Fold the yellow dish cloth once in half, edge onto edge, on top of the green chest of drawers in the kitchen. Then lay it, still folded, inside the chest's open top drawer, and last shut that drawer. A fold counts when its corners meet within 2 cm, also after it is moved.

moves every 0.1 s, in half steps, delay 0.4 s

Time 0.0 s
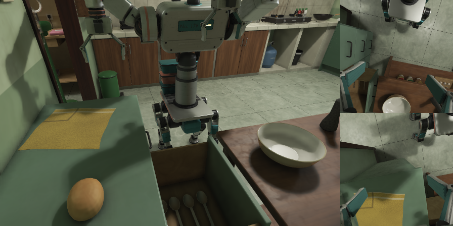C532 R432563469500600500597500525144e397480543 L559541468500600500597500525144e628486515

hold
R500508500 L501508497
R501524497503500501500e515504495 L501526497503500501500e504522489
R501544497e525516493 L502550495e510542480
R502562495504500500500e529528491 L503568492504500500500e515558471
R502568495503500501500e523536493 L503570492503500501500e518562467
R500560500e522538499 L498558501e517558470
R499554503e520540504 L497552504e518554472
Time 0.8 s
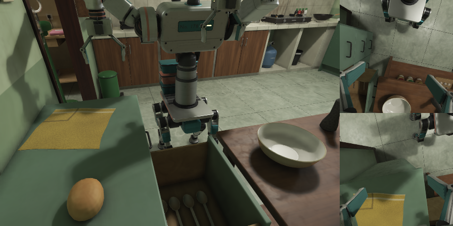C532 R432567469500600501597500525144e399481542 L559546468499600501597500525144e629490513

R499546503e521540512 L499544503e517548474
R499534503497500499500e525538521 L500532504497500499500e514542478
R499514503e524526526 L499508507495500498500e508522489
R500498504496500500500e515510522 Le502504499
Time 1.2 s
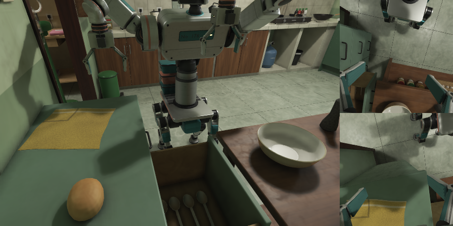C532 R432579468499600502597500525144e403488541 L559557467499600502597500525144e632500507

R499496503497500499500e506500508 L498492505
Re500498500
hold
R501504497
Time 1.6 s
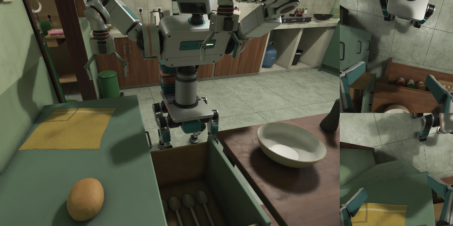C532 R432582468500600500597500525144e407494545 L559561468500600499597500525144e634505505

R501500497500498500496 L499502498501500502492
R498502486500488500500e480518481 L483508501497500508500
R492506464500476500491e456542459 L461520501495500518482
R488512446502464499500e441564440 L439534498494500529500
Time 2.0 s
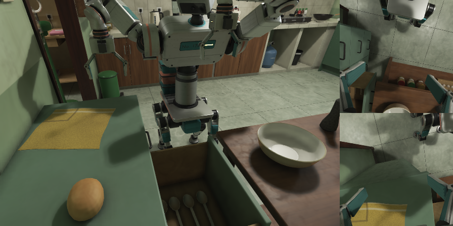C532 R432583468500600500597500525144e407493546 L559561468500600500597500525144e634505505

R485512436500460500495e439574431 L423538496493500537486
R485512436500456500500e450570431 L418538499490500540500
R485510434498456501495e464558433 L414536501489500543490
R485512434500456500500e476550434 L414538501489500543500
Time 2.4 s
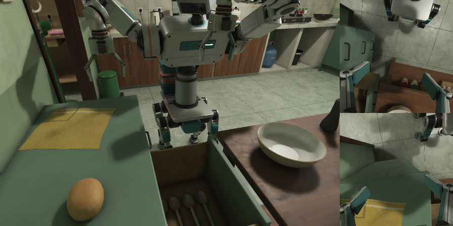C532 R431583463500600500593500537135e401499540 L553564468491600497596510524126e636510503

R485512432499456503495e483546435 L414538501491500542490
R486510433498456501500 L414538501491500542500
R486510433498456501495 L414538501489500543490
R485510434500456500500 L414538501489500543500
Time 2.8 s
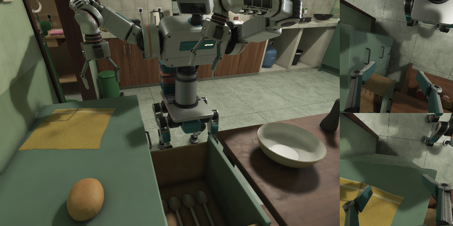C532 R428585452501600501580499561125e394510528 L538570468467594491591534523105e640523496

R485512434500456500495 L414538501489500543490
R485512434500456500500 L413538499489500543500
R485512436498456501495 L414538501489500543490
R485510436498456501500 L417538502489500543500
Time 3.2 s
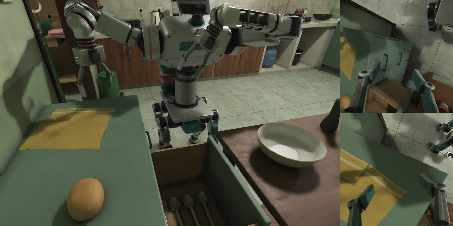C532 R426587440500600501560499580115e392518516 L522577468445582485579557520084e641538491

R486512433498456501495 L417538502491500542491
R486512433497456499500 L419538501490500540500
R485512434497456499497 L423534501490500540496
R487518444497462499500 L436528501491500533500
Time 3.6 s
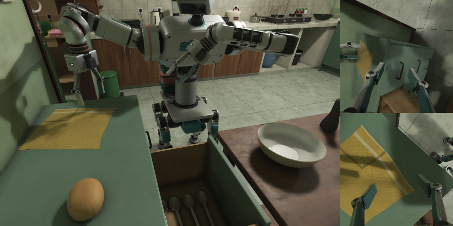C532 R423589428500600501535499594105e393522506 L507583468426564481562577516063e639556488

R489524454498470501500 L452522501494500525500
R494532469498480501500 L471514500496500515500
R496534482498488501500 L487508500
R498536492
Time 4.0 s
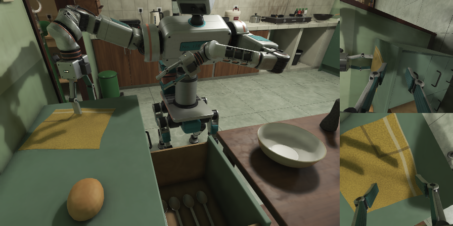C532 R420591417500600501509499600096e397523497 L493589468413544478542590512049e633576488

R500536496
R500536500
R500534500
R498524501
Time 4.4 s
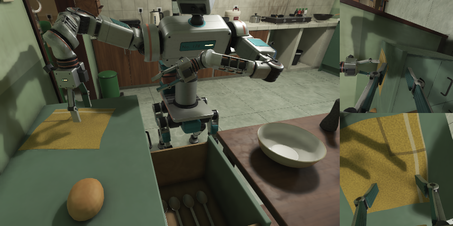C532 R420597412500600501500499600096e398526493 L490591468410537477536593510049e631583489

R500512500
hold
hold
hold
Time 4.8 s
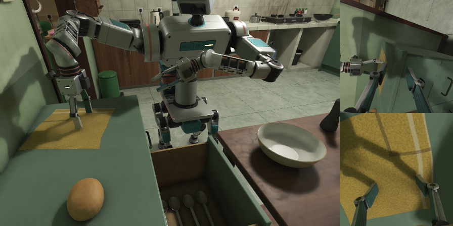C532 R420603412500600501500499600097e398528493 L490591468410538477536593510049e631583489

R508506512500498500500
R517508521500496500500
R529508537500492500500
R537508547502490499500
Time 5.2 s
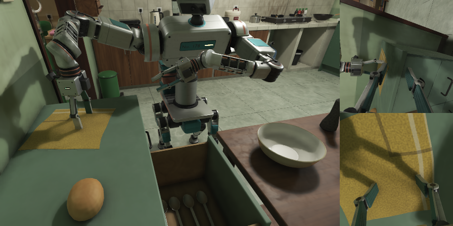C532 R420603412500600500500500600097e398528493 L490591468410538477536593510049e631583489

R543508553502490499500
R543506555502490499500e479518525
R543506555502490499500e480522523
R543506555502490499500
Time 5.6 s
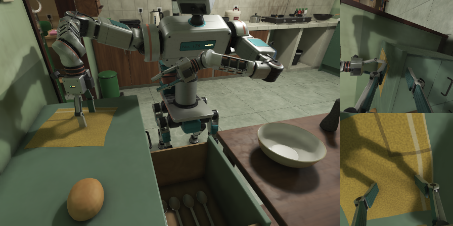C532 R424603417499600500496500600096e395529496 L490591468410537477536593510049e631583489

R543506555502490499500
R543506555504490498500
R542506556504490498500
R542506557504490498500
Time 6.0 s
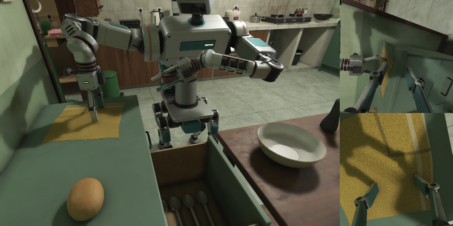C532 R431603426499600499489501599096e392532501 L490591468410538477536593510049e631583489

R544506557502490499500
R543506555502490499500
R537506547502490499500
R529506537
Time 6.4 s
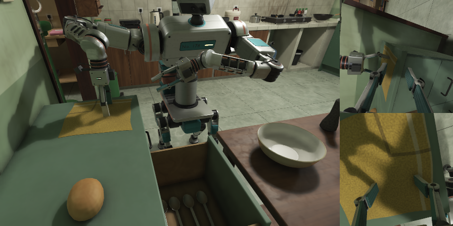C532 R439603436500600499483501599096e389534504 L490591468410538477536593510049e631583489

R517506523504496500500
R508506512
hold
R500506504502500499500
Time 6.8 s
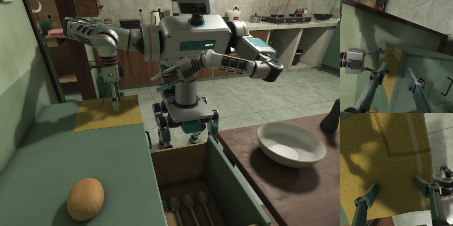C532 R446603444500600499478501597096e388535506 L490591468410538477536593510049e631583489

hold
hold
R499506507
R497502512502500499492
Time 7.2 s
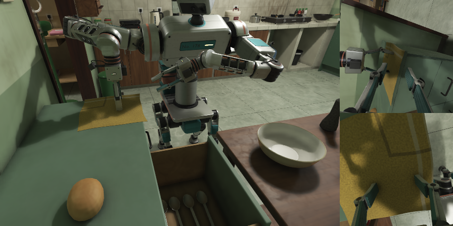C532 R447603445500600500477500597096e389534506 L490591468410538477536593510049e631583489

R493482514
R490462511500500500490e493502514
R485458509496500500491e486528518
R481466511492500497500e479570517
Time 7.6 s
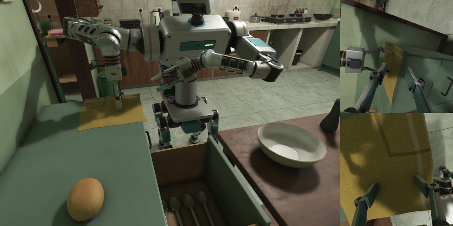C532 R447603446500600500477500597095e388535507 L490591468410538477536593510049e631583489

R477480513489500496500e477616513
R479486512490500498500e487648491
R478486510486498498492e504664480
R472492511483498497500e509652496
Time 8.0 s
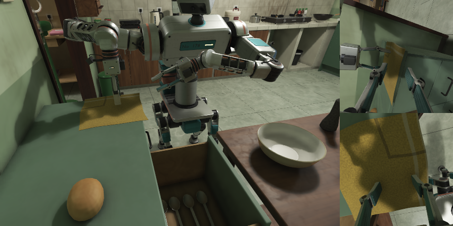C532 R444596448501600497477503597080e385541510 L490591468410537477536593510049e631583489

R463498511480500496500e509624518
R461500516479502497500
R457498520474500497493 L495506503499500503497
R448498525469500495500 L484518503497500508500
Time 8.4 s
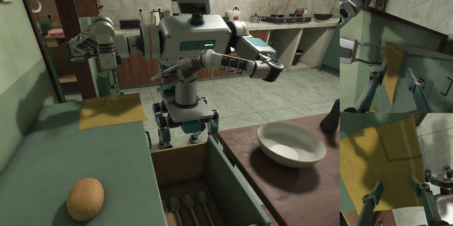C532 R441593450504599488476512596072e385569508 L490591468410538477536593510049e631583489

R436498528463500493493 L471528505497500512496
R431496532461500492500 L465532505496500515500
R429496533459500493492 L463534506496500515497
R429496533458500491500e557612575 L465536505496500515500
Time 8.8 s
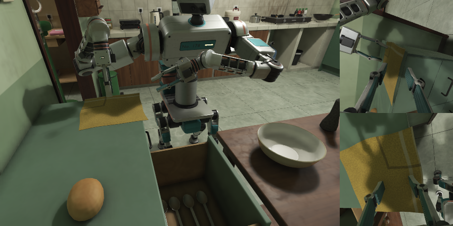C532 R433593453508596472477529593065e386588516 L489592468410536477535593510047e630585490

R431498532458500491493e570608560 L465536505496500515500
R432502530458500491500e580604544 L462534504496500515500
R441510525463502493500e585596526 L464528504495498513500
R456524519471502494500e586584513 L467524500498498510500
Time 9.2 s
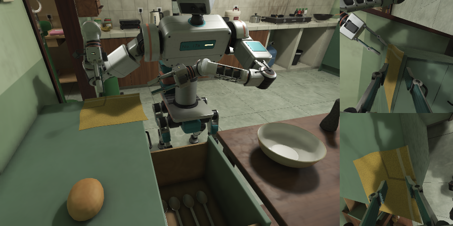C532 R421592458514584448479553582049e394609531 L482598469407527477526596507042e626597493

R474536510478500495500e581570504 L471516498499500507497
R488544503486500498500e576560502 L471512496
R497546499490500498500e567548502 L471510496
R501542497493500499500e556538502 L472508493
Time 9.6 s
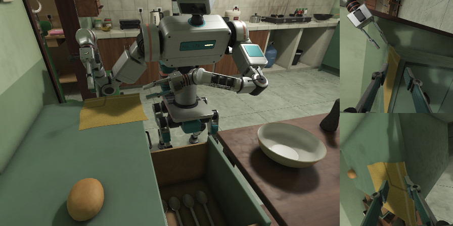C532 R411593463518569430483572567042e409627537 L476603470405519476518598505042e620608498

R501532497e542528505 L480508494
R499518498 L488504497
R500506500
hold
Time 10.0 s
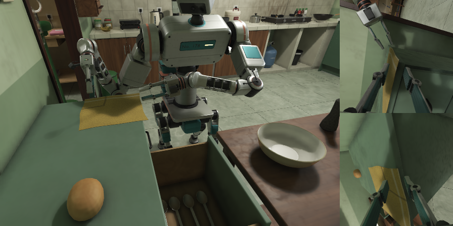C532 R409601463520563425484578561042e422637537 L471605469404517476516599505039e615609498

hold
hold
R501500493500500500496 L496498497
R502500486500500500484 L491498495500500500487
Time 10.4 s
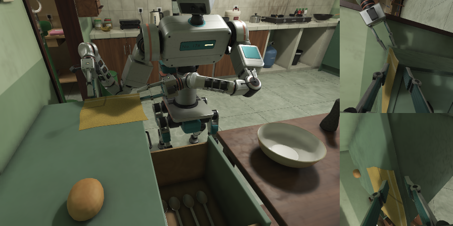C532 R409603463520562424484578560042e424638537 L469606469404517476516599505039e614609498

R504500485e501500497
R502500490500502500474e498500505 L495500498500500500473
R502502495e498500510 L497500499
R502502495500500500487e499500507 L497500499500500500483
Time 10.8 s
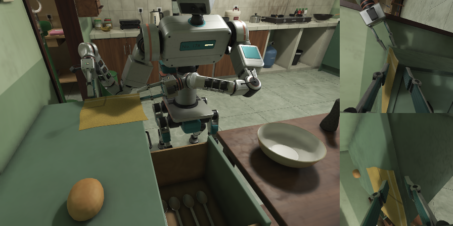C532 R409604462520562424484578560039e425638536 L469606468404517476517598505039e613609498

Re497500508 L496500497
R499498498 L496500500
R497504499e493498514
R498502496e483492519 L496502497504498498500
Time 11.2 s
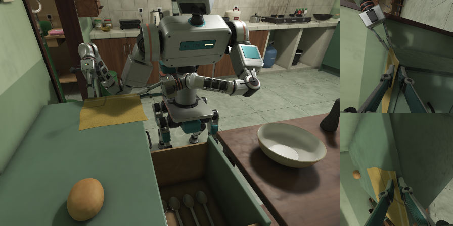C532 R410604460520562424485578560006e424638537 L468605468404517476516599505003e612609498

R496492497508500503500e457474531 L499496498516496501500
R498482496513500505500e428450540 L499486498529494504500
R497472495518500505500 L500476496537494509500
R501462493518500505500 L500466496540492510500
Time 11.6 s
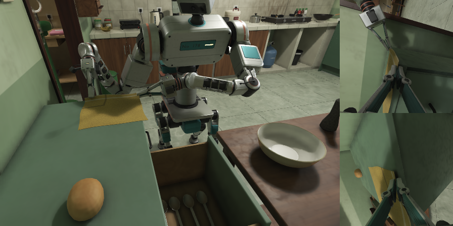C532 R410602460520561423485579559002e423637539 L467605468404517476516599505002e612609498

R504458489518500505500 L503464492541492512500
R504456485518500505500 L504464489543492511500
R506456480518500505500 L504464485543492511500
R507456477520500504500 L504462480543492511500
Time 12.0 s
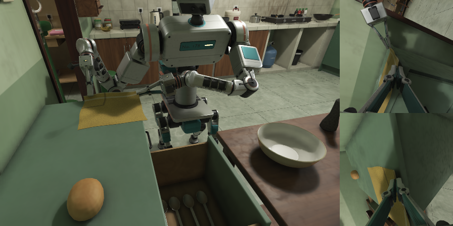C532 R410598459518569430483573566002e409627545 L467601467405518476511596525002e610610499

R509456472520500504500 L506464475541492512500
R509458467520500504500 L507464472541492512500
R510458460520500504500 L509466467541492512500
R512462455520500506500 L509468463543492511500
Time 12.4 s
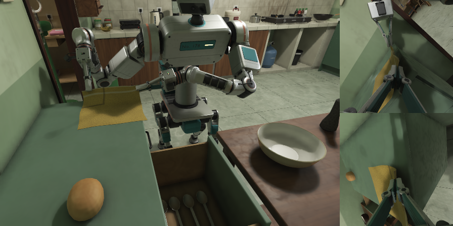C532 R411590456516577438481564574002e394609543 L468595465405518476504587550002e608612500

R514464449519500507500 L512470459543492511500
R516470448519500507500 L512472459538492511500
R510480464 L508482470526494508500
R505490482505502502500
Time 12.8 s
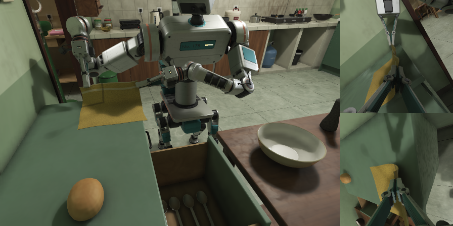C532 R413582449514585449479553582002e384590536 L469588459405517476495571570002e605611500

hold
hold
hold
hold
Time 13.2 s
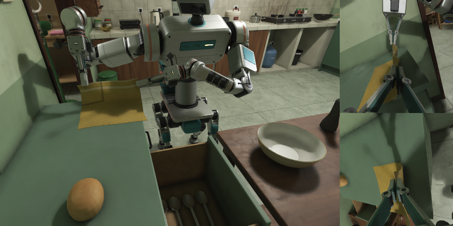C532 R415578442511589456478545586002e381577527 L471585454404517476489557582002e603611499

R503494479507500501500 L505494482514498502500
R511488457515500504500 L510488464529494506500
R516486440522500505500 L514486449540494510500e495482489
R519488436523500507500 L516490444543492511500e500478487
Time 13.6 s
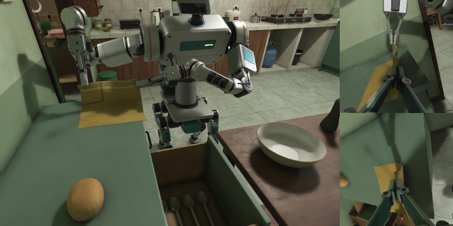C532 R415578442511589456478545586002e381577527 L471585454405517475489557581002e603611499

R516494435520500506500 L516492444543492511500e499480487
R516500435519500507500 L516498444543492511500
R516508435520500506500 L515506447541492512500
R517512437520500506500 L515510447540490510500e493492494
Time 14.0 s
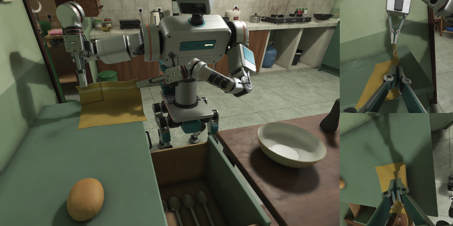C532 R417576433509594467477534591002e381564517 L473583446404517476484538591002e602608498

R517518441520500506500 L514514449540490510500e500486491
R514522445519500507500 L513518452542492509500e498486492
R513528448520500506500 L512522455543492511500e492494497
R511532453520500506500 L512524459543492511500e495494498
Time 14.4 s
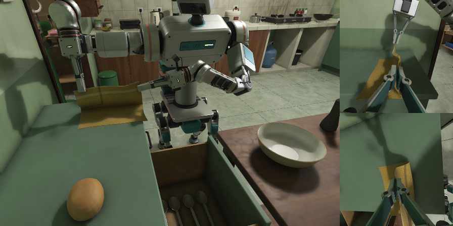C532 R420577422506598480476521595002e386550504 L475583436404517476478513597002e601606497

R511534457520500506500 L512528464541492512500e500492496
R509536463520500506500 L509528467540492510500
R509538467520500506500 L509532472540492510500e499496498
R507540472521500508500 L507532477542492509500e501498497
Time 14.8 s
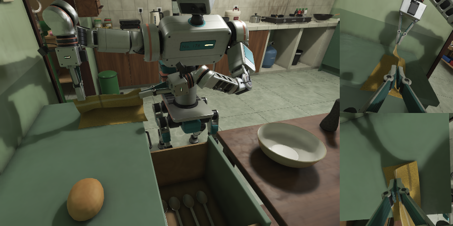C532 R422581412502600493475507597002e394541492 L478587428405517476473486595002e600605496

R507540477521500508500 L507534481542492509500e502500499
R505538482521500508500 L506530484543492511500e502500499
R502538486522500505500 L503530488543492511500e504498500
R501538488522500505500 L503530492540492510500
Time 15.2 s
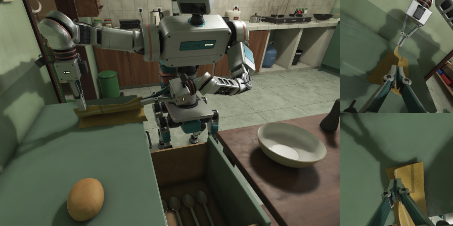C532 R424588406499600507475493597002e402537482 L479592423405517476471461587002e600603495

R503536492521500508500 L502528495540492510500
R504530494520500506518 L503524496538492511514e502506504
R503516492513500505500 L502510499528496507500
R503502488507500501533 L505496502514498502516
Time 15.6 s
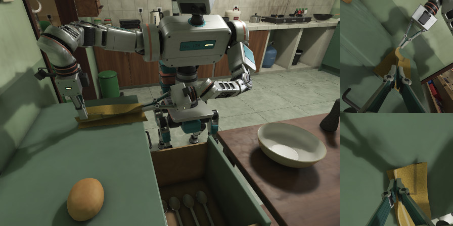C532 R424595403495598521476478595002e412536472 L480598421405518476470438572002e600603495

R502492481 L515488504
R505486478 L528488509
R506482475 L545490512
R508472474498500501500 L558488515
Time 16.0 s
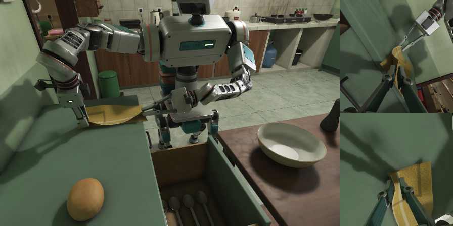C532 R425599401493595530476469592036e420537465 L480600420405517476471424559018e601604495

R506446480488500499500e505482502 L570484518
R507424486478500495500e471470527 L576482520500500500503
R511416495470500492500 L571480520
R517426503468500493500 L561480518
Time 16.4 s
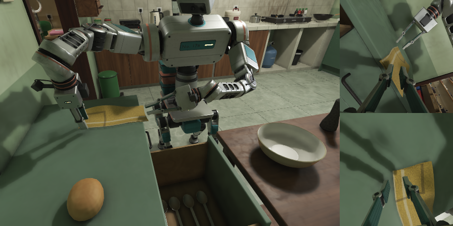C532 R426596397493595531476469592036e427537462 L487598422405518475471424558018e609605496

R516454506478500495500 L538488511
L518496505
L503498501
hold
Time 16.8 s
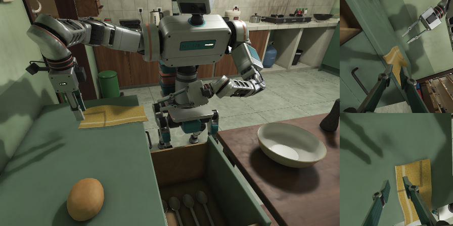C532 R428582396496599515475484596036e419531468 L500594425405518475470424558021e621606497

R500498500
hold
hold
hold
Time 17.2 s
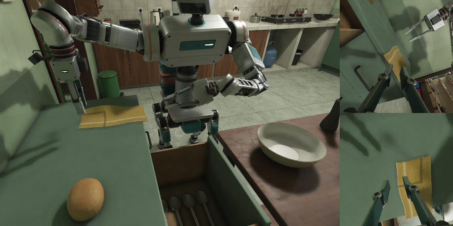C532 R429580396497599511475489596036e416530471 L502594426405518475471424558021e623606498

hold
hold
R517496516500494500500 L522500509500500500506
R534492535497486499500 L548500522500500500519
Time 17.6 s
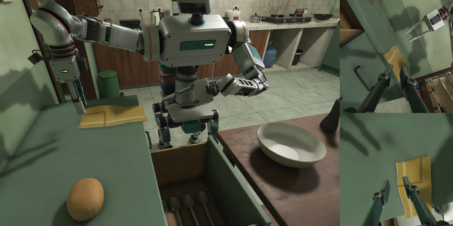C532 R429580396497599511475489596036e416530471 L502594426405518475471424558021e623606498

R555486560497476499500 L579500536499500503500
R569482576497472499500 L596500548499498503525
R577482583497468499500e461496540 L602504558498494505500
R581482588497468499503e466500536 L604504566496490506521
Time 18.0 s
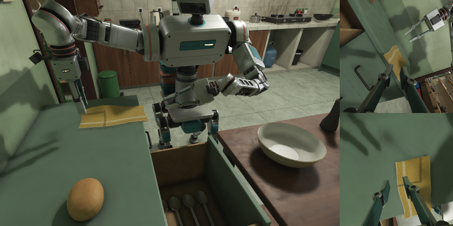C532 R431579398497599510472489595036e414530473 L506594427405518475470424558032e627607499

R579480589499466498500 L601504574497488508500
R579480589499466498500 L599502575496486511521
R581480588499466498500 L598506577496486511500
R582482590499466498500 L596506576496486511521
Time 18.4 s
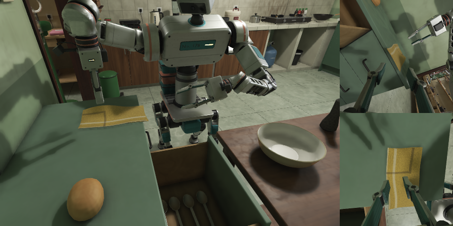C532 R444576412495600506455492589036e407529480 L523594437405515471470424558070e644613509

R582482590499466498500e500486509 L596504577494484511500
R581480588499466498500e507472510 L596504576494484511522
R581480588499466498500e514448520 L598506576494484511500
R579480584499468498500e522420534 L594504573496486511517
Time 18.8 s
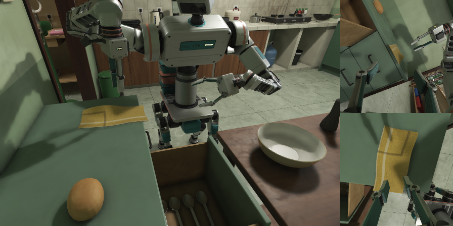C532 R459572428494600503437494578039e404526485 L541595450408509462469424557105e660620528

R567484572499474498500e527414538 L581502564496488511500
R554488559499478498500e532408549 L564502552497490508500
R537492542499484498500e539400564 L552504540499490507505
R522494523e531424552 L541504531498492505500
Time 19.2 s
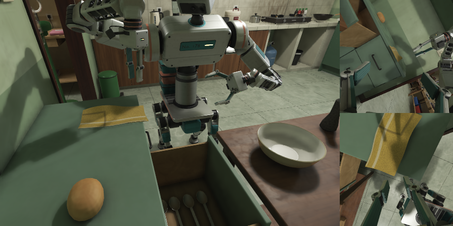C532 R473569444494600500422495563039e406518488 L559596464412502453468423556138e673621551

Re516460530 L531500523
L517500512
hold
hold
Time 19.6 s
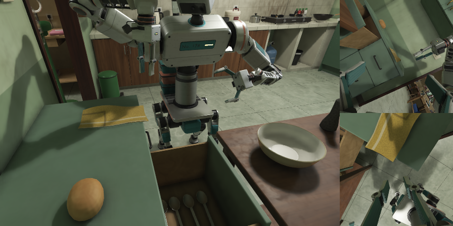C532 R481567452494600498416496554039e412502498 L569597472415498447468423555144e679618568

hold
hold
hold
R498500501
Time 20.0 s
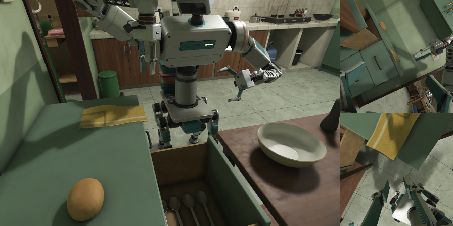C532 R481567453495600499416496554039e413500499 L572597474415497447468423555144e681617571

R496498500
R493498499499502498500
R488496499499506498500
R485496501498508496500e486502518
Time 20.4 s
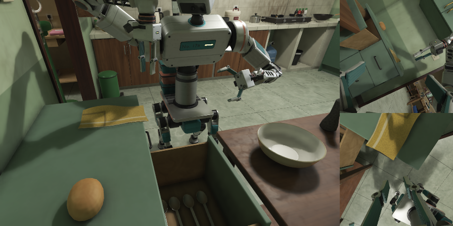C532 R481567453495600499416496554039e413501499 L571597474415497447468423555144e681617571

R481494502497510495500e484502523
R478494501497512495500e479506525
R476494500498514492500e477510526
R473494499498514492500e474512530
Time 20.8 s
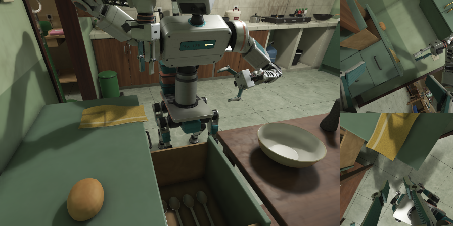C532 R479566452496600498417498556039e411501500 L571597474415497447468423555144e680617571

R472494502498514490500e471514533
R469494504498516490500e468516535
R469496504499518487500e466520536
R469496504499518487500e464524537
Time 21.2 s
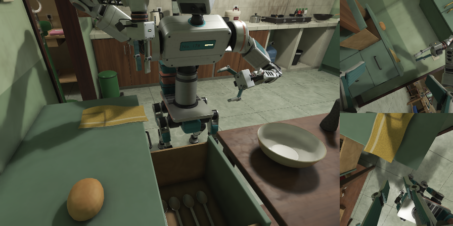C532 R475565452501600497422502563039e407503505 L571597474415497447468423555144e681617571

R469498506499518485500e465528539
R470500507499520485500e463534539
R473502508500520482500e462538538
R477504508500518480500e463542535
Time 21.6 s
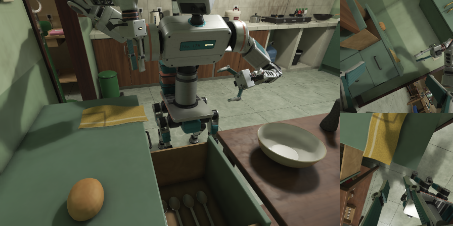C532 R469564453508600495430509570039e400507511 L571596474415497447468423555144e681617571

R482504509501518479500e464546532
R486508509501516478500e465552530
R493510508502514477500e467556524
R497510508502512477500e469560519
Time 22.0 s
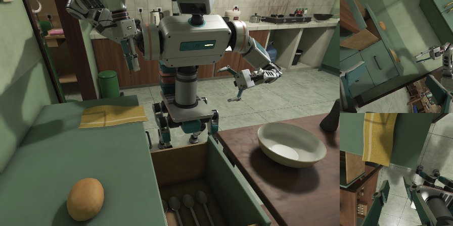C532 R464565455519598493440517578039e394514518 L571596474415497447468423555144e681617571

R504510509504512476500e473562513
R512512507506510475500e475564507
R519512507505508473500e478566501
R526512508505504473500e483566492
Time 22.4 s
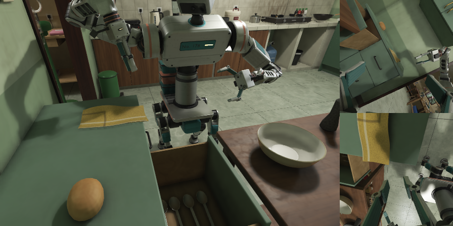C532 R463566456532594492451524584039e387524523 L571597474415497447468423555144e681617571

R535510508506502475500e485566487
R541508507507500477500e491564476
R548506508507498477500e495560471
R553502510507494477500e498562463
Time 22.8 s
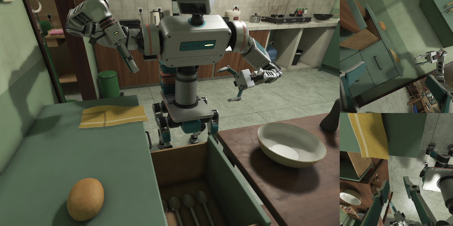C532 R465568457547588492460529587039e383536524 L571596474415497447468423555144e681617571

R559500512508492479500e503552459
R564498514507490481500e507546450
R565496516508488483500
R567492519507488486500
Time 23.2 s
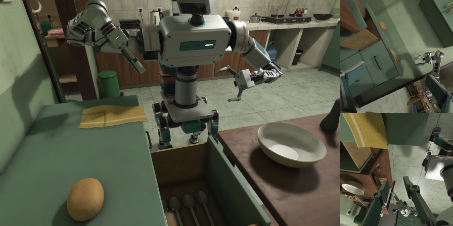C532 R473569459559580496464531588039e382547519 L571596474415497447468423555144e681617571

R567492521506486489500e517524443 Le500498500
R568492523505486491500e523516441
R568488528504484494500e525504440
R570490531505484496500e528500438
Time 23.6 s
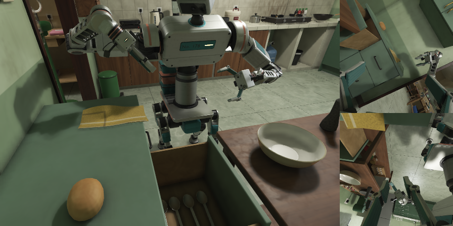C532 R485569462568573504461531586039e383555510 L571596474415497447468423555144e681617571

R563492530504484498500e527490445 Le494508505
R557492533503486501500e527482450
R554494534502486504500e530476451
R544506528494480510500e533472449
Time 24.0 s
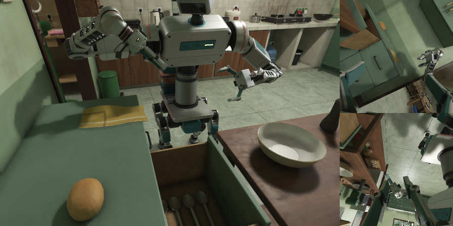C532 R497567466570571512454531583039e388557499 L571597474415497447468423555144e681617571

R530532512476464520500e543460442
R514552498461448529500e552454436
R504558485453440536500e558448435
R495554476454442539500e560444441
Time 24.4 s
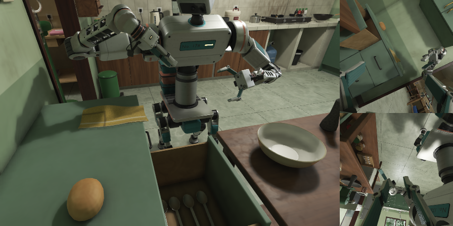C532 R507566472566572520445529579039e393554490 L571597474415497447468423555144e680618571

R488546470457444540500e558440450
R483538468459448539500e557436462
R480530463461450538500e553432473
R479522459465454539500e551438476
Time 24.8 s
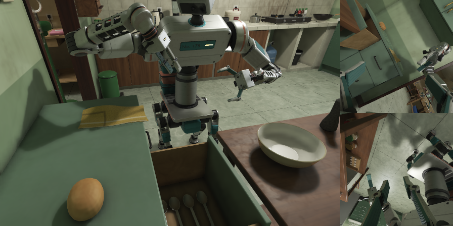C532 R509576470544588518418531547039e403545479 L571597474415497447468423555144e680618571

R476512458467458538500e551438482
R476506458471464538500e544442486
R474500459474468534500e539446495
R476496463478470533500e537448498
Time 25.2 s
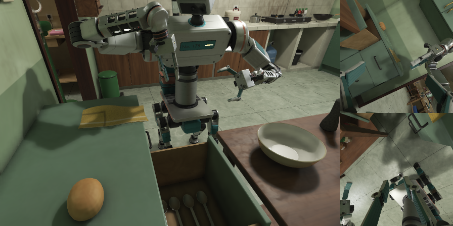C532 R505582464517598505402516512039e412534473 L571597474415497447468423555144e680618571

R478494466481474529500e535456499
R481492469483478526500e529460502
R483492473486482522500e527470501
R485492478489486519500e519474502
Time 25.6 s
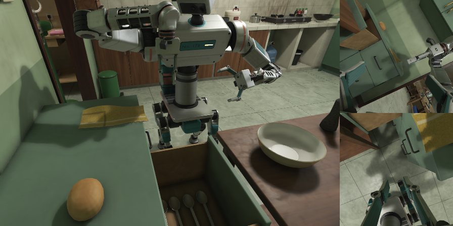C532 R501582457496599490401495489039e420524471 L571597474415497447468423555144e680618571

R489492485492490515500e516480501
R493492490494494510500e511482504
R497496495
R498500496
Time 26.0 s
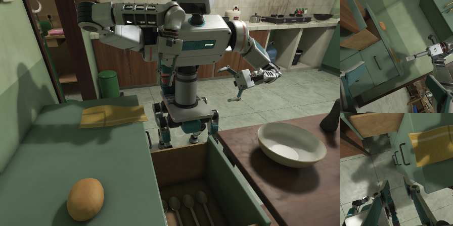C532 R498581452483597480405479478039e425518471 L571597474415497447468423555144e680618571

hold
hold
hold
hold
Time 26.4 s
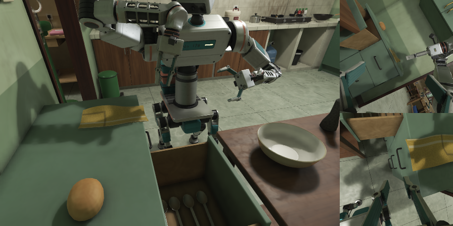C532 R497580450480595477406474476039e426516472 L571597474415497447468423555144e680617571

R496512491495498513500
R493524481492498526500
R493534475488496536500
R490536474487498539500
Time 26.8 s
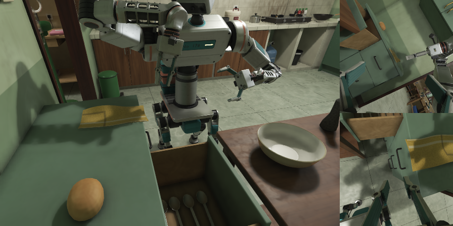C532 R497580450480595477406474476039e426516472 L571597474415497447468423555144e680617571

R487534473486498540500
R489534472486498540500
R491536471487496537500 L500500500
R489536472487496537500
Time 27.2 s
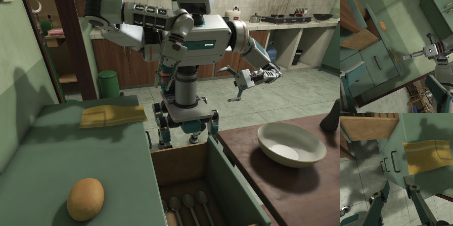C532 R495585446463588471413456477039e437512468 L571597474415497447468423555144e680617571

R490534474487496537500
R490534474487498539500
R489536472487498539500
R484536470487498539500
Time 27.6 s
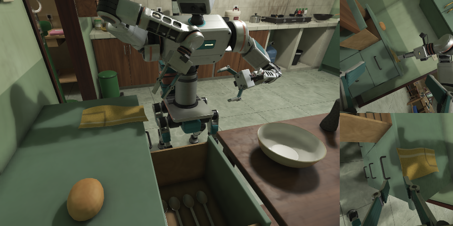C532 R493592441444574464427435480039e453510464 L571597474415497447468423555144e680617571

R475536470487498537500
R468534469488498535500
R468530473491498528500
R472522478496498520500
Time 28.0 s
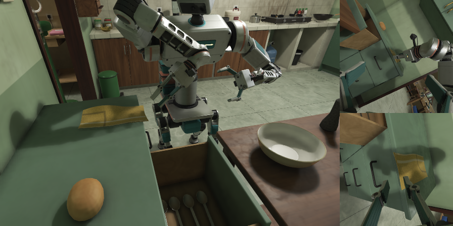C532 R491598436428555458446417485039e471512461 L571597474415497447468423555144e680617571

R483512488498498510500
hold
hold
R500502500500500500500
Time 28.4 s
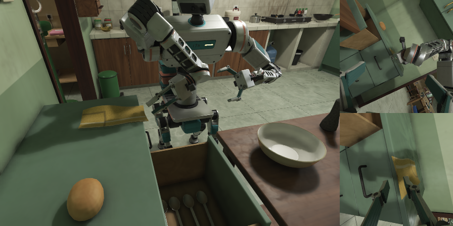C532 R485604431419538455462408490039e481517459 L571597474415497447468423555144e680617571

hold
hold
R492498497
R483498492500500500497e475506494
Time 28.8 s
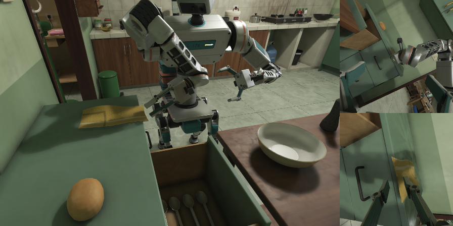C532 R485604431419536454464407490039e481518458 L571597474415497447468423555144e680617571

R475498490
R474500488500500500479
R480500490
R486502493500500500481
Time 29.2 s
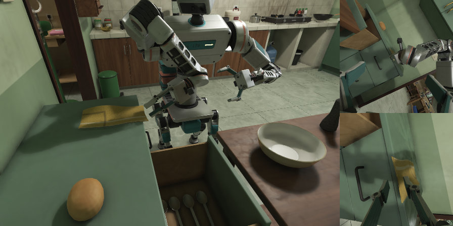C532 R483604430419536454464407490039e480518458 L571597474415497447468423555144e680617571

R487502495
R487502495
R489502496
R490504498
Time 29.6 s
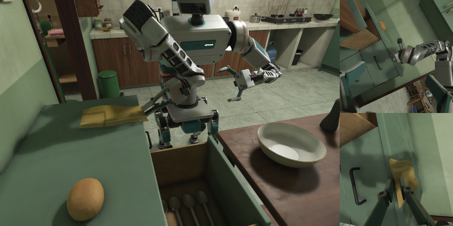C532 R479604428419536454464407490005e475519457 L571597474415497447468423555144e680617571

R493502499
hold
hold
R497504499
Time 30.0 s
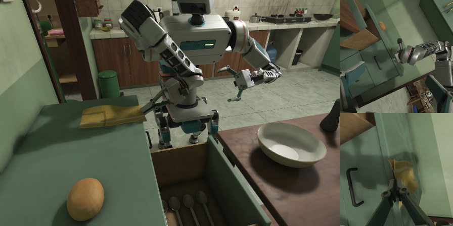C532 R478604428419536454465407490003e474519457 L571597474415497447468423555144e680618571

hold
hold
R497486499502500495500
R496464500502500490500
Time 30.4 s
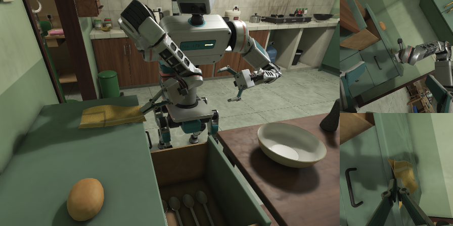C532 R477604428419536454465407490003e473519457 L571597474415497447468423555144e680618571

R490438498502500486500
R486420498503498483500
R482408495502498481500e402452542
R480402494504498480500e392456548
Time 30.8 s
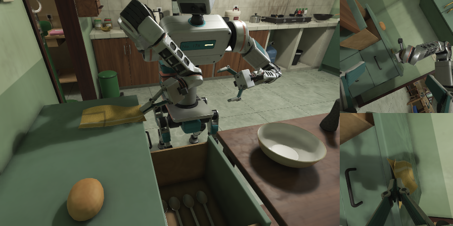C532 R477601427420538454463408490003e470517458 L571597474415497447468423555144e680618571

R481396493504498480500e399462552
R486392493504498480500e407466555
R492386493501498479500
R497384495501498479500
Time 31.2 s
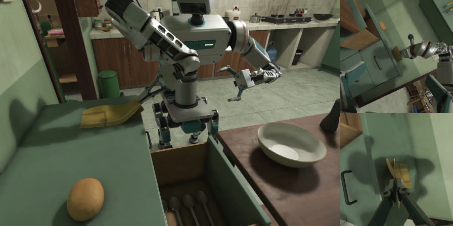C532 R474586427426548454452413487003e453508465 L571596474415497447468423555144e680617571

R505384496503498479500
R508384494503498479500
R509390496503498479500e471482536
R507400497502498481500e475494523
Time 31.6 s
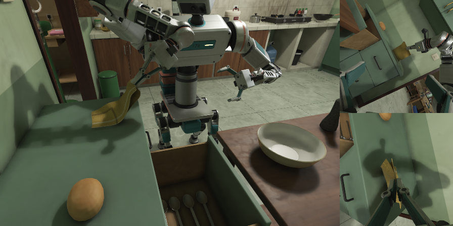C532 R472566426434559454441421485003e438502475 L571596474415497447468423555144e680618571

R506422495502498486500e485500509
R505446496502498490500e493502503
R503470496
R500488500499500498500
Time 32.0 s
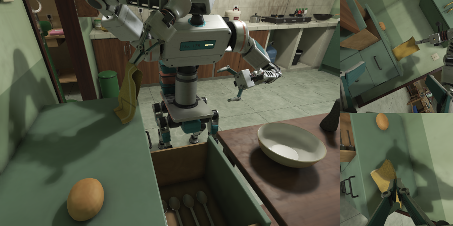C532 R474545425443568454431430482003e432498482 L571596474415497447468423555144e680618571

hold
hold
hold
hold
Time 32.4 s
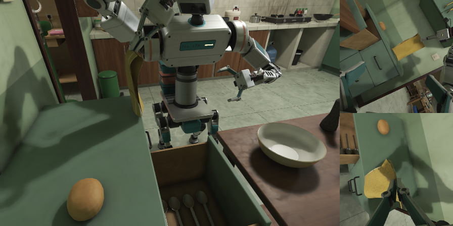C532 R474538424446571454428433481003e431499483 L571597474415497447468423555144e680618571

hold
hold
hold
hold
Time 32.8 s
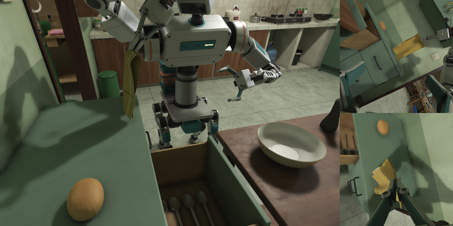C532 R474538424446571454428433481003e431499483 L571596474415497447468423555144e680617571

hold
hold
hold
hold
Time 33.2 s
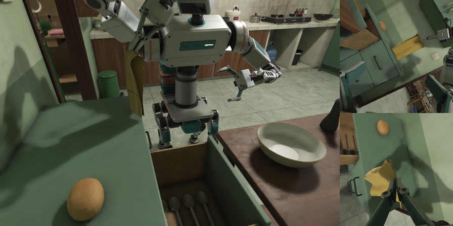C532 R474538424446571454428433481003e431499483 L571597474415497447468423555144e680617571

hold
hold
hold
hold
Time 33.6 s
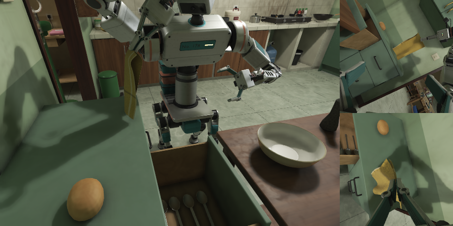C532 R474538424446571454428433481003e431499483 L571597474415497447468423555144e680617571

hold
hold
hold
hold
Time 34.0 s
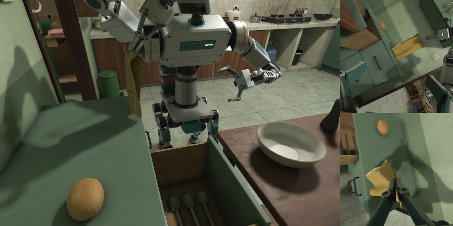C532 R474538424446571454428433481003e431499483 L571597474415497447468423555144e680617571

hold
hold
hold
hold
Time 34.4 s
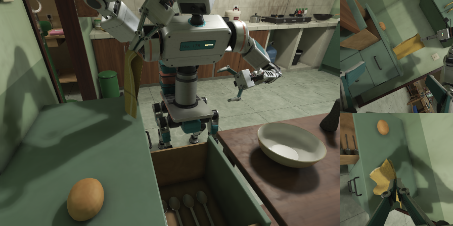C532 R474538424446571454428433481003e431499483 L571597474415497447468423555144e680617571

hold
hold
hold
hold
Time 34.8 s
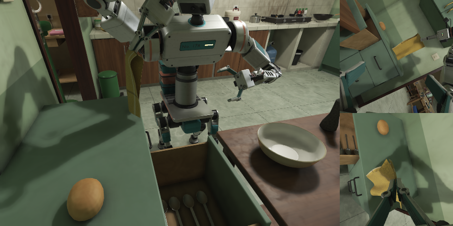C532 R474538424446571454428433481003e431499483 L571597474415497447468423555144e680617571

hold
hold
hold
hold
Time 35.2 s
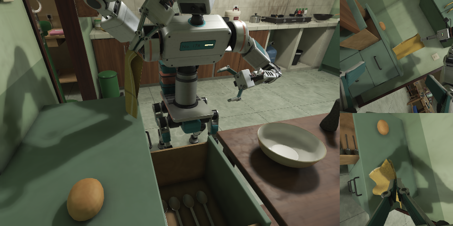C532 R474538424446571454428433481003e431499483 L571597474415497447468423555144e680617571

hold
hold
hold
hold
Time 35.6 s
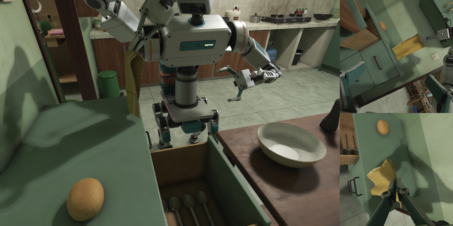C532 R474538424446571454428433481003e431499483 L571597474415497447468423555144e680617571

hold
R521500488501500497500
R544500475502500495500
R569500459503500492500
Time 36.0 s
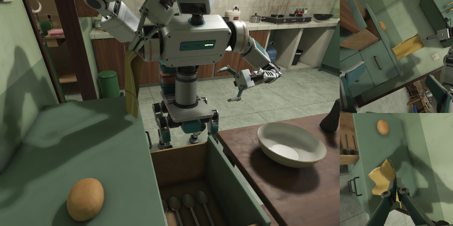C532 R474538424446571454428433481003e431499483 L571597474415497447468423555144e680617571

R584500449501500488500e571500462
R589500440500500487500e576506460
R588502434502498486500
R584506425501498484500
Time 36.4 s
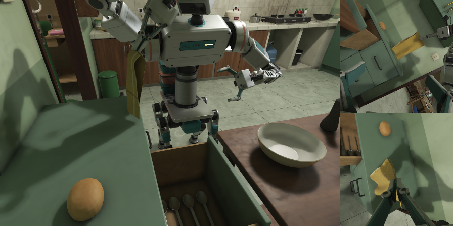C532 R481538421448573455427435481003e436498480 L571597474415497447468423555144e680617571

R577510415500500482500
R568514406500500480500
R563516399500500480500
R559518395500500480500
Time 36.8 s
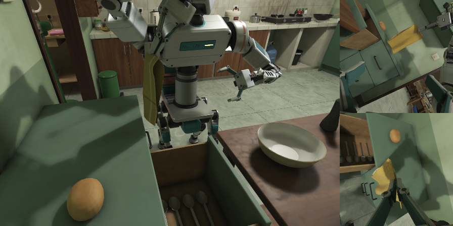C532 R496539409453578457421442479003e451501472 L571597474415497447468423555144e680618571

R559518395500502480500
R558518398499502483500
R556518403499502483500
R547522421498500486500
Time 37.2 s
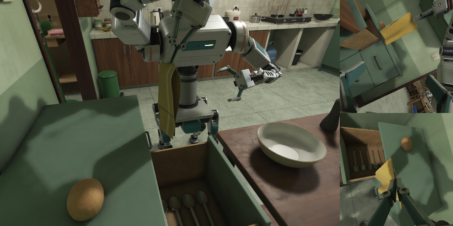C532 R508541392462583459415452480003e465510462 L571597474415497447468423555144e680618571

R537522443497500488500
R529522458496500491500
R529520464498502492500
R532532469501502493500
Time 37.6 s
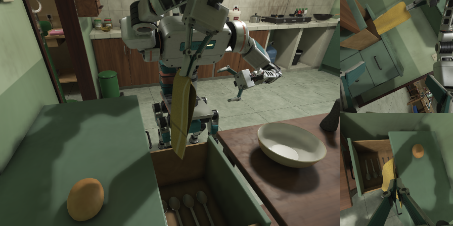C532 R518545375471588461410461480003e485520458 L571597474415497447468423555144e680618571

R541554483501502493500
R547578496500502491500
R547592502502504490500
R548596508504504489500
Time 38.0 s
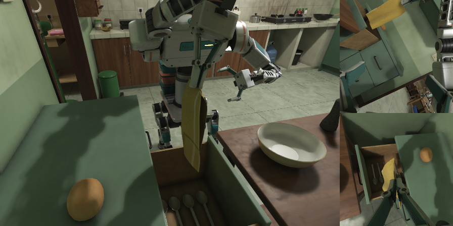C532 R524549368476589462408467481003e500523460 L571597474415497447468423555144e680618571

R544590510503504492500
R530586508504502494500
R518586505504502494500
R512582503
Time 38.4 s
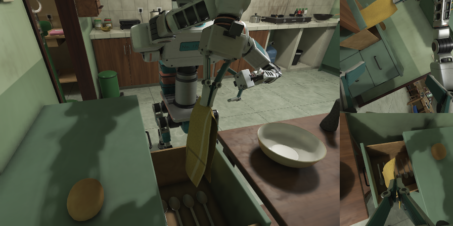C532 R532565368479590463406471483003e497531456 L571597474415497447468423555144e680618571

R510578502503500496500e479534488
R505570502e484528490
R503556501
R501540502
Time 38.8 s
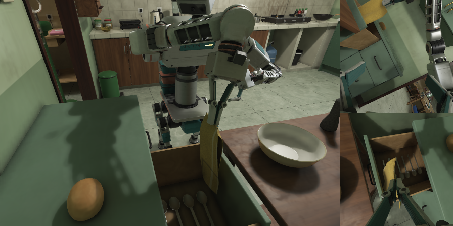C532 R537580369481592465405474484003e493539453 L571597474415497447468423555144e680618571

R502522499
hold
R500500500
hold
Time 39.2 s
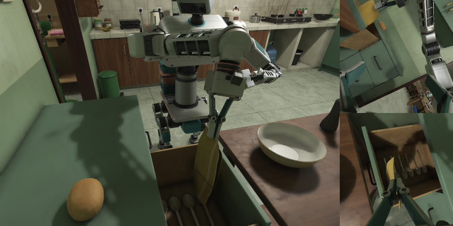C532 R538591370482592465405475483003e491543451 L571597474415497447468423555144e680617571

R500502500502502499500
R500500500
hold
hold
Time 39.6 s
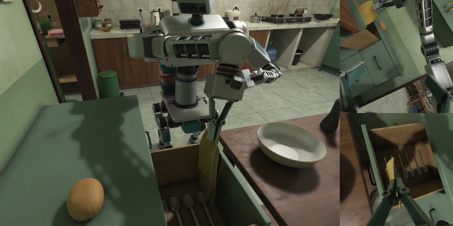C532 R538592369482592465404475483003e490544451 L571597474415497447468423555144e680617571

hold
hold
hold
hold
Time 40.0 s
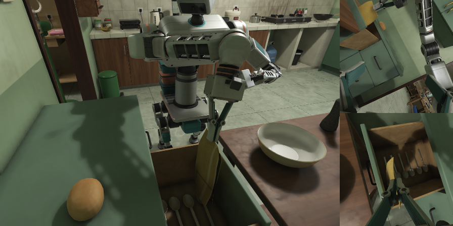C532 R537592369482592466404476484003e491544451 L571597474415497447468423555144e680617571

hold
hold
hold
hold
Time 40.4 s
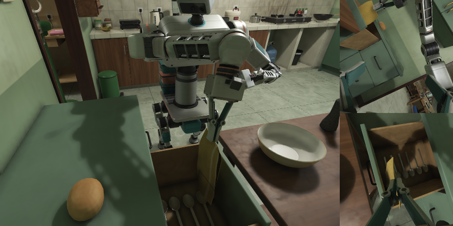C532 R538592369482592466404476484003e491544451 L571597474415497447468423555144e680617571

hold
R493520499
R482538500499500503500
R461552492500498504500
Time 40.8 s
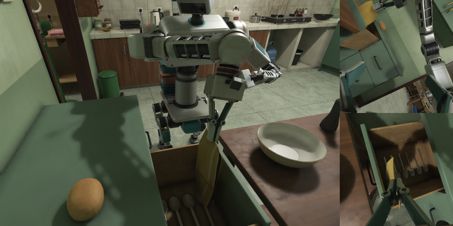C532 R538592369482592466404476484003e491544451 L571597474415497447468423555144e680617571

R443548483499498507500
R432544477499498507500
R430546478500498509500
R430550478501498511500
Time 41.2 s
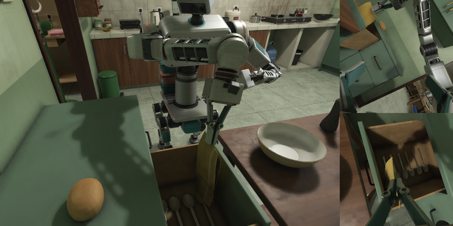C532 R535597369481592466405474484003e487547450 L571597474415497447468423555144e680617571

R432552477501500511500e469522495
R434554478499500512500
R434556478499498512500
R437558479500498513500
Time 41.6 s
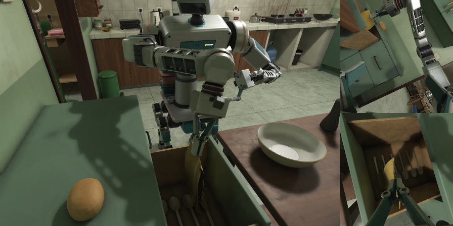C532 R522606365476591465406469483003e480552448 L571597474415497447468423555144e680617571

R437558479500498513500
R441558479498498514500
R441562479498498514500
R444564480498498514500
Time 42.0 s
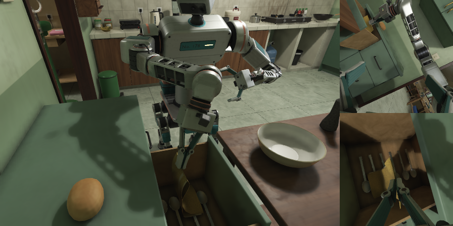C532 R510616361470589465409462482003e475556448 L571597474415497447468423555144e680618571

R445566482499498516500
R448566483497498517500
R450568484498498519500
R452570483498498519500
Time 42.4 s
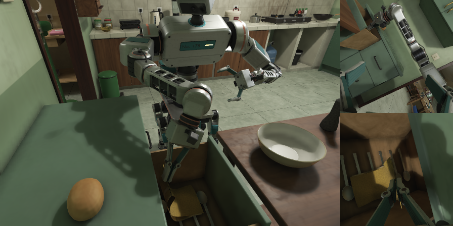C532 R500627357463586464413455481003e474563448 L571597474415497447468423555144e680618571

R455570484498496519500
R449564482497498517500
R448556483496498515500
R452540483497498512500
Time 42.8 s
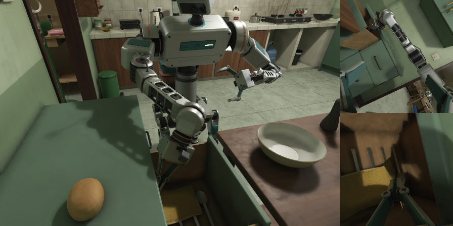C532 R491639354454581464418446481003e476570448 L571597474415497447468423555144e680617571

R464528488
R479514492
R489506496499500503500
hold
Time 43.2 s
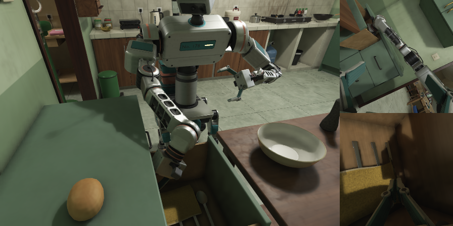C532 R482649351447576462424438481003e481578450 L571597474415497447468423555144e680618571

hold
hold
R493502499499500503500
R483504497500500504510
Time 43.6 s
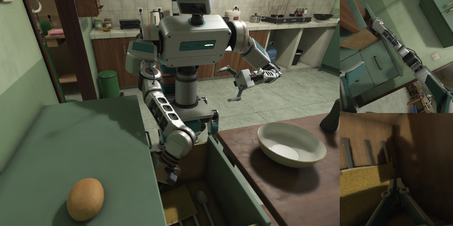C532 R479651350446575461426436481003e483580451 L571597474415497447468423555144e680618571

R478502495497500508500
R478498495496500511523
R478494495497500512500
R478494495497500512500
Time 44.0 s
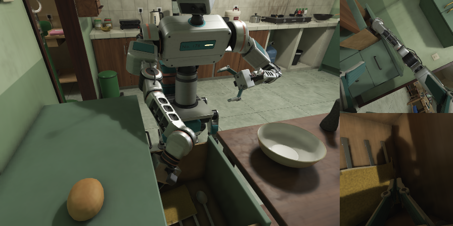C532 R478651350445574461426435481003e483580451 L571597474415497447468423555144e680618571

R482494495497500512500
R487492495496500511500
R492492497498500510500e523506507
R495490498497500508500e518502505
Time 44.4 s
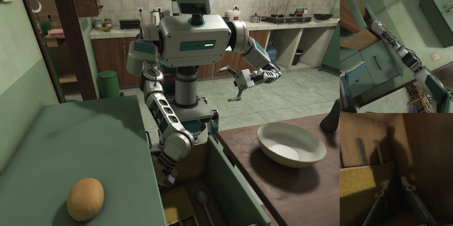C532 R473651349440569460431430482026e485582452 L571597474415497447468423555144e680618571

R505476502496500511500e506492499
R520460506497500512500e493482494
R541454512499498507500e477468489
R560460518499498498500
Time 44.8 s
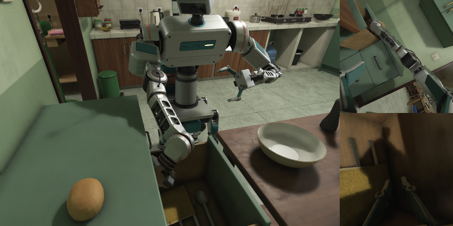C532 R471650348436565459435426483026e489583453 L571597474415497447468423555144e680618571

R573456523501498488500
R579448527502498481504
R583440527504498476500
R587436530505498473507
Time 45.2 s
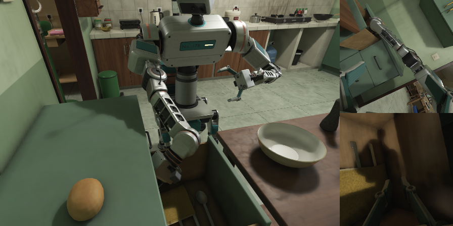C532 R478643350434561457439423484026e486578451 L571597474415497447468423555144e680618571

R589430529504498471500e483442492
R589426529505498469503
R584422529505498469500
R580418529504498467500
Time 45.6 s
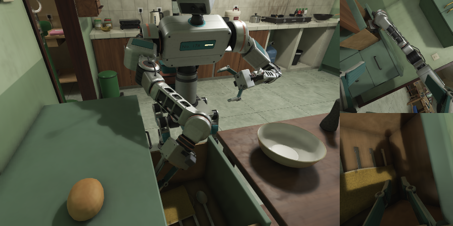C532 R492633355443570457430431482033e479569449 L571597474415497447468423555144e680618571

R575414529504498467500
R569412525504498467503
R561418522505498469500
R553430519503498474500
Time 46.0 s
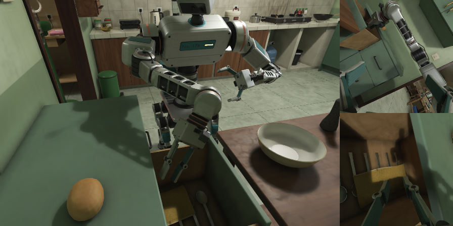C532 R508619360458580458418446479036e476559448 L571597474415497447468423555144e680618571

R538448515502498481500e495468503
R527464510502500486500e496476502
R513480505
hold
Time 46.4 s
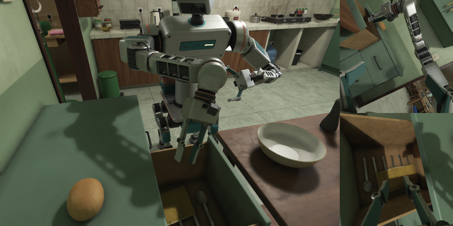C532 R519604364475588459410463477039e474552448 L571597474415497447468423555144e680618571

hold
hold
R500498500
R504500500500500500494
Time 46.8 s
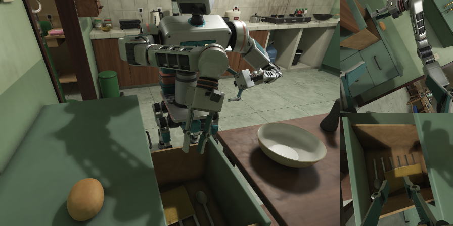C532 R523600366480590460408469476039e473549448 L571597474415497447468423555144e680618571

R528500507497498499500
R555498514496498497482
R589496524496498495500
R611496529495498494488
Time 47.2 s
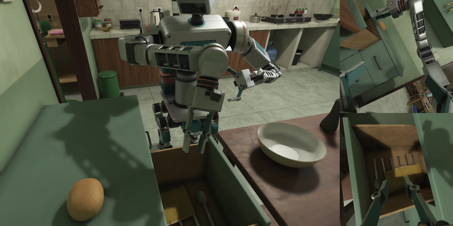C532 R523599366480590460408469476038e474549448 L571597474415497447468423555144e680618571

R624496534492498493500
R624502534492498493493e583496516
R606528528496498497500
R579556518501500502500
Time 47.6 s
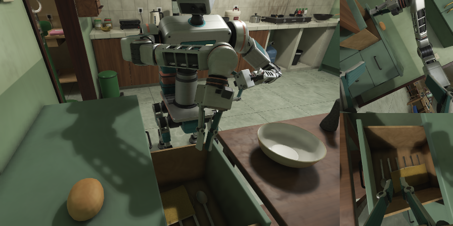C532 R536599369483589458407471476007e482549449 L571597474415497447468423555144e680618571

R545586510505502506500
R517596503506502508500
R492578497504502509500
R477556493502502510500
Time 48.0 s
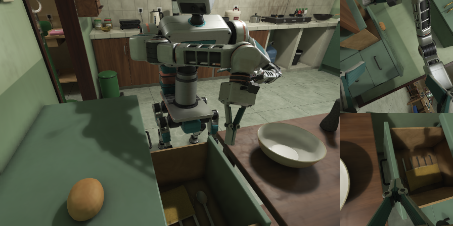C532 R556603374485588455407472476000e497550452 L571596474415497447468423555144e680617571

R466532489500500509500
R456518487498500510500
R437508483498500514500
R417504479496500520500e457498483
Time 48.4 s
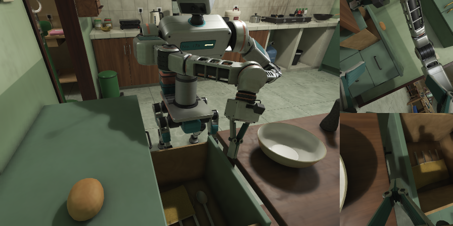C532 R556617374479589459408468477000e504558454 L571597474415497447468423555144e680617571

R400504474494500525500e447498481
R389504471492500526500e442498481
R386504470492502526500e442502485
R386502470494502525500e443502487
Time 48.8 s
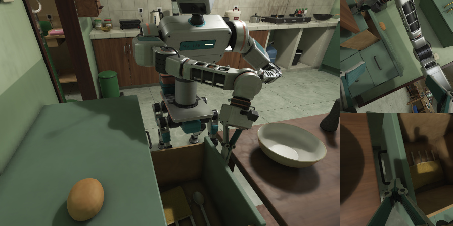C532 R547619372472586457411460477000e500559453 L571597474415497447468423555144e680617571

R391502470495502522500
R396500472496500520500
R399500473497500517500
R402498475496500515500
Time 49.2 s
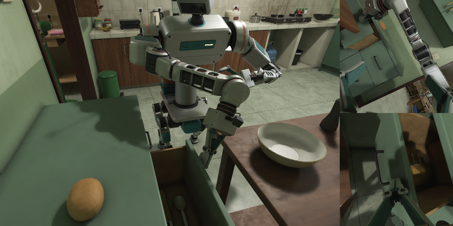C532 R528620367460579454419446479000e489559450 L571597474415497447468423555144e680617571

R412498477497500512500
R427498481498500510500
R444498484499500507500
R457500489
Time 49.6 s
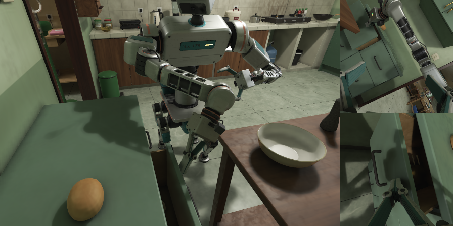C532 R511620362451573452425437480000e479560448 L571597474415497447468423555144e680617571

R464500490e482494500
R467500491499502503500e483492501
R470500492
R475502494
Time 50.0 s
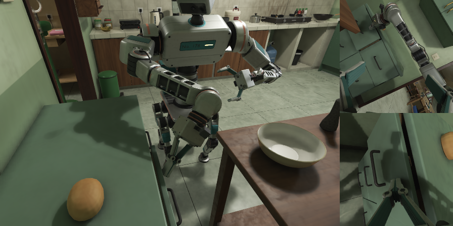C532 R500620360449570451428434481000e472561448 L571596474415497447468423555144e680617571

hold
R493496499
hold
hold
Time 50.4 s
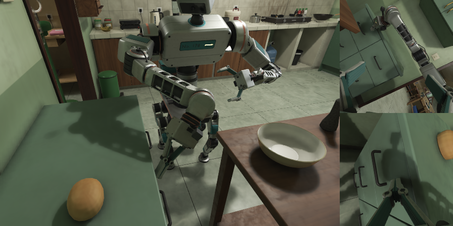C532 R495621358447570451428433482000e469560448 L571597474415497447468423555144e680618571

R515482508501500497510
R537466518502500495528
R568444532502500490500
R582432543503500488540
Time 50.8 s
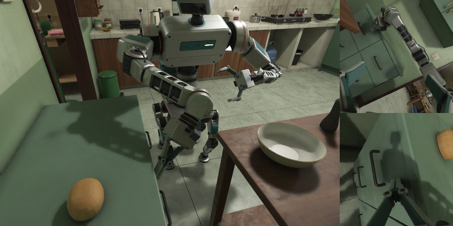C532 R494620358448570451428433481000e469560448 L571597474415497447468423555144e680617571

R579418551504500485540
R565406558504498480540
R552400564503498479540e476430509
R542400566504498476540e468426511
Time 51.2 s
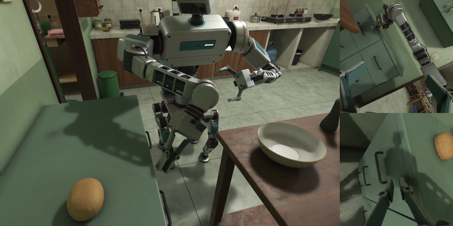C532 R504612363451573452425437481041e471555448 L571597474415497447468423555144e680617571

R536406563505500478537
R530418554504500480536
R521438541504500485500
R514454531504500489500
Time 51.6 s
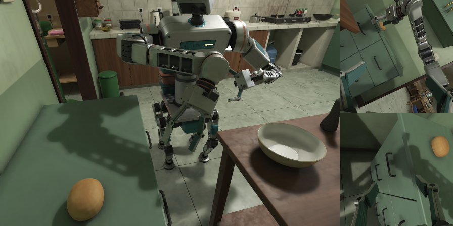C532 R514595374462579452418447479109e467543449 L571596474415497447468423555144e680617571

R508474516
R503490507501500497500
hold
hold
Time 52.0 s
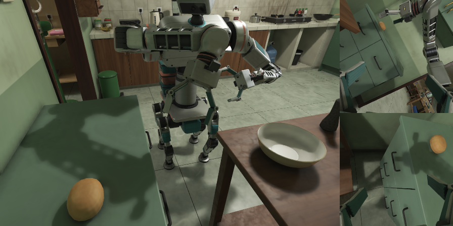C532 R519582382470583453413456477144e464535451 L571597474415497447468423555144e680618571

hold
hold
hold
hold
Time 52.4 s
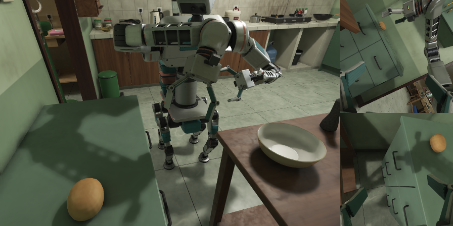C532 R519581383471584454412458477144e463534451 L571597474415497447468423555144e680618571

hold
hold
hold
hold
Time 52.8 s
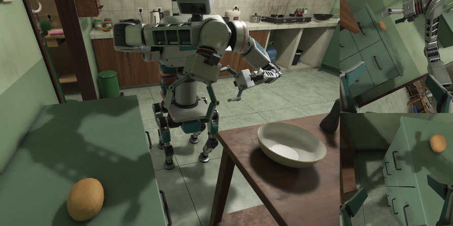C532 R519581383471584454412458477144e463534451 L571597474415497447468423555144e680617571

hold
hold
hold
hold
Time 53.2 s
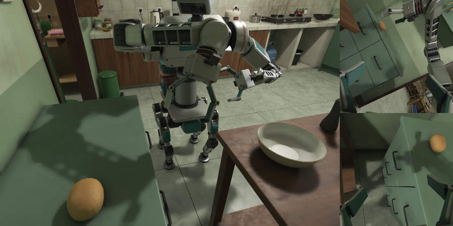C532 R519581383471584454412458477144e463534451 L571597474415497447468423555144e680617571

hold
hold
hold
hold
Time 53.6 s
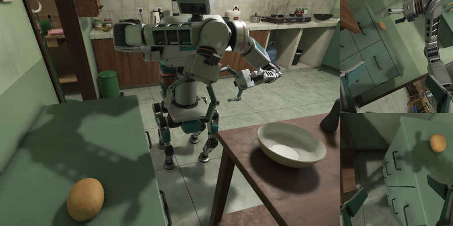C532 R519581383471584454412458477144e463534451 L571597474415497447468423555144e680617571

done
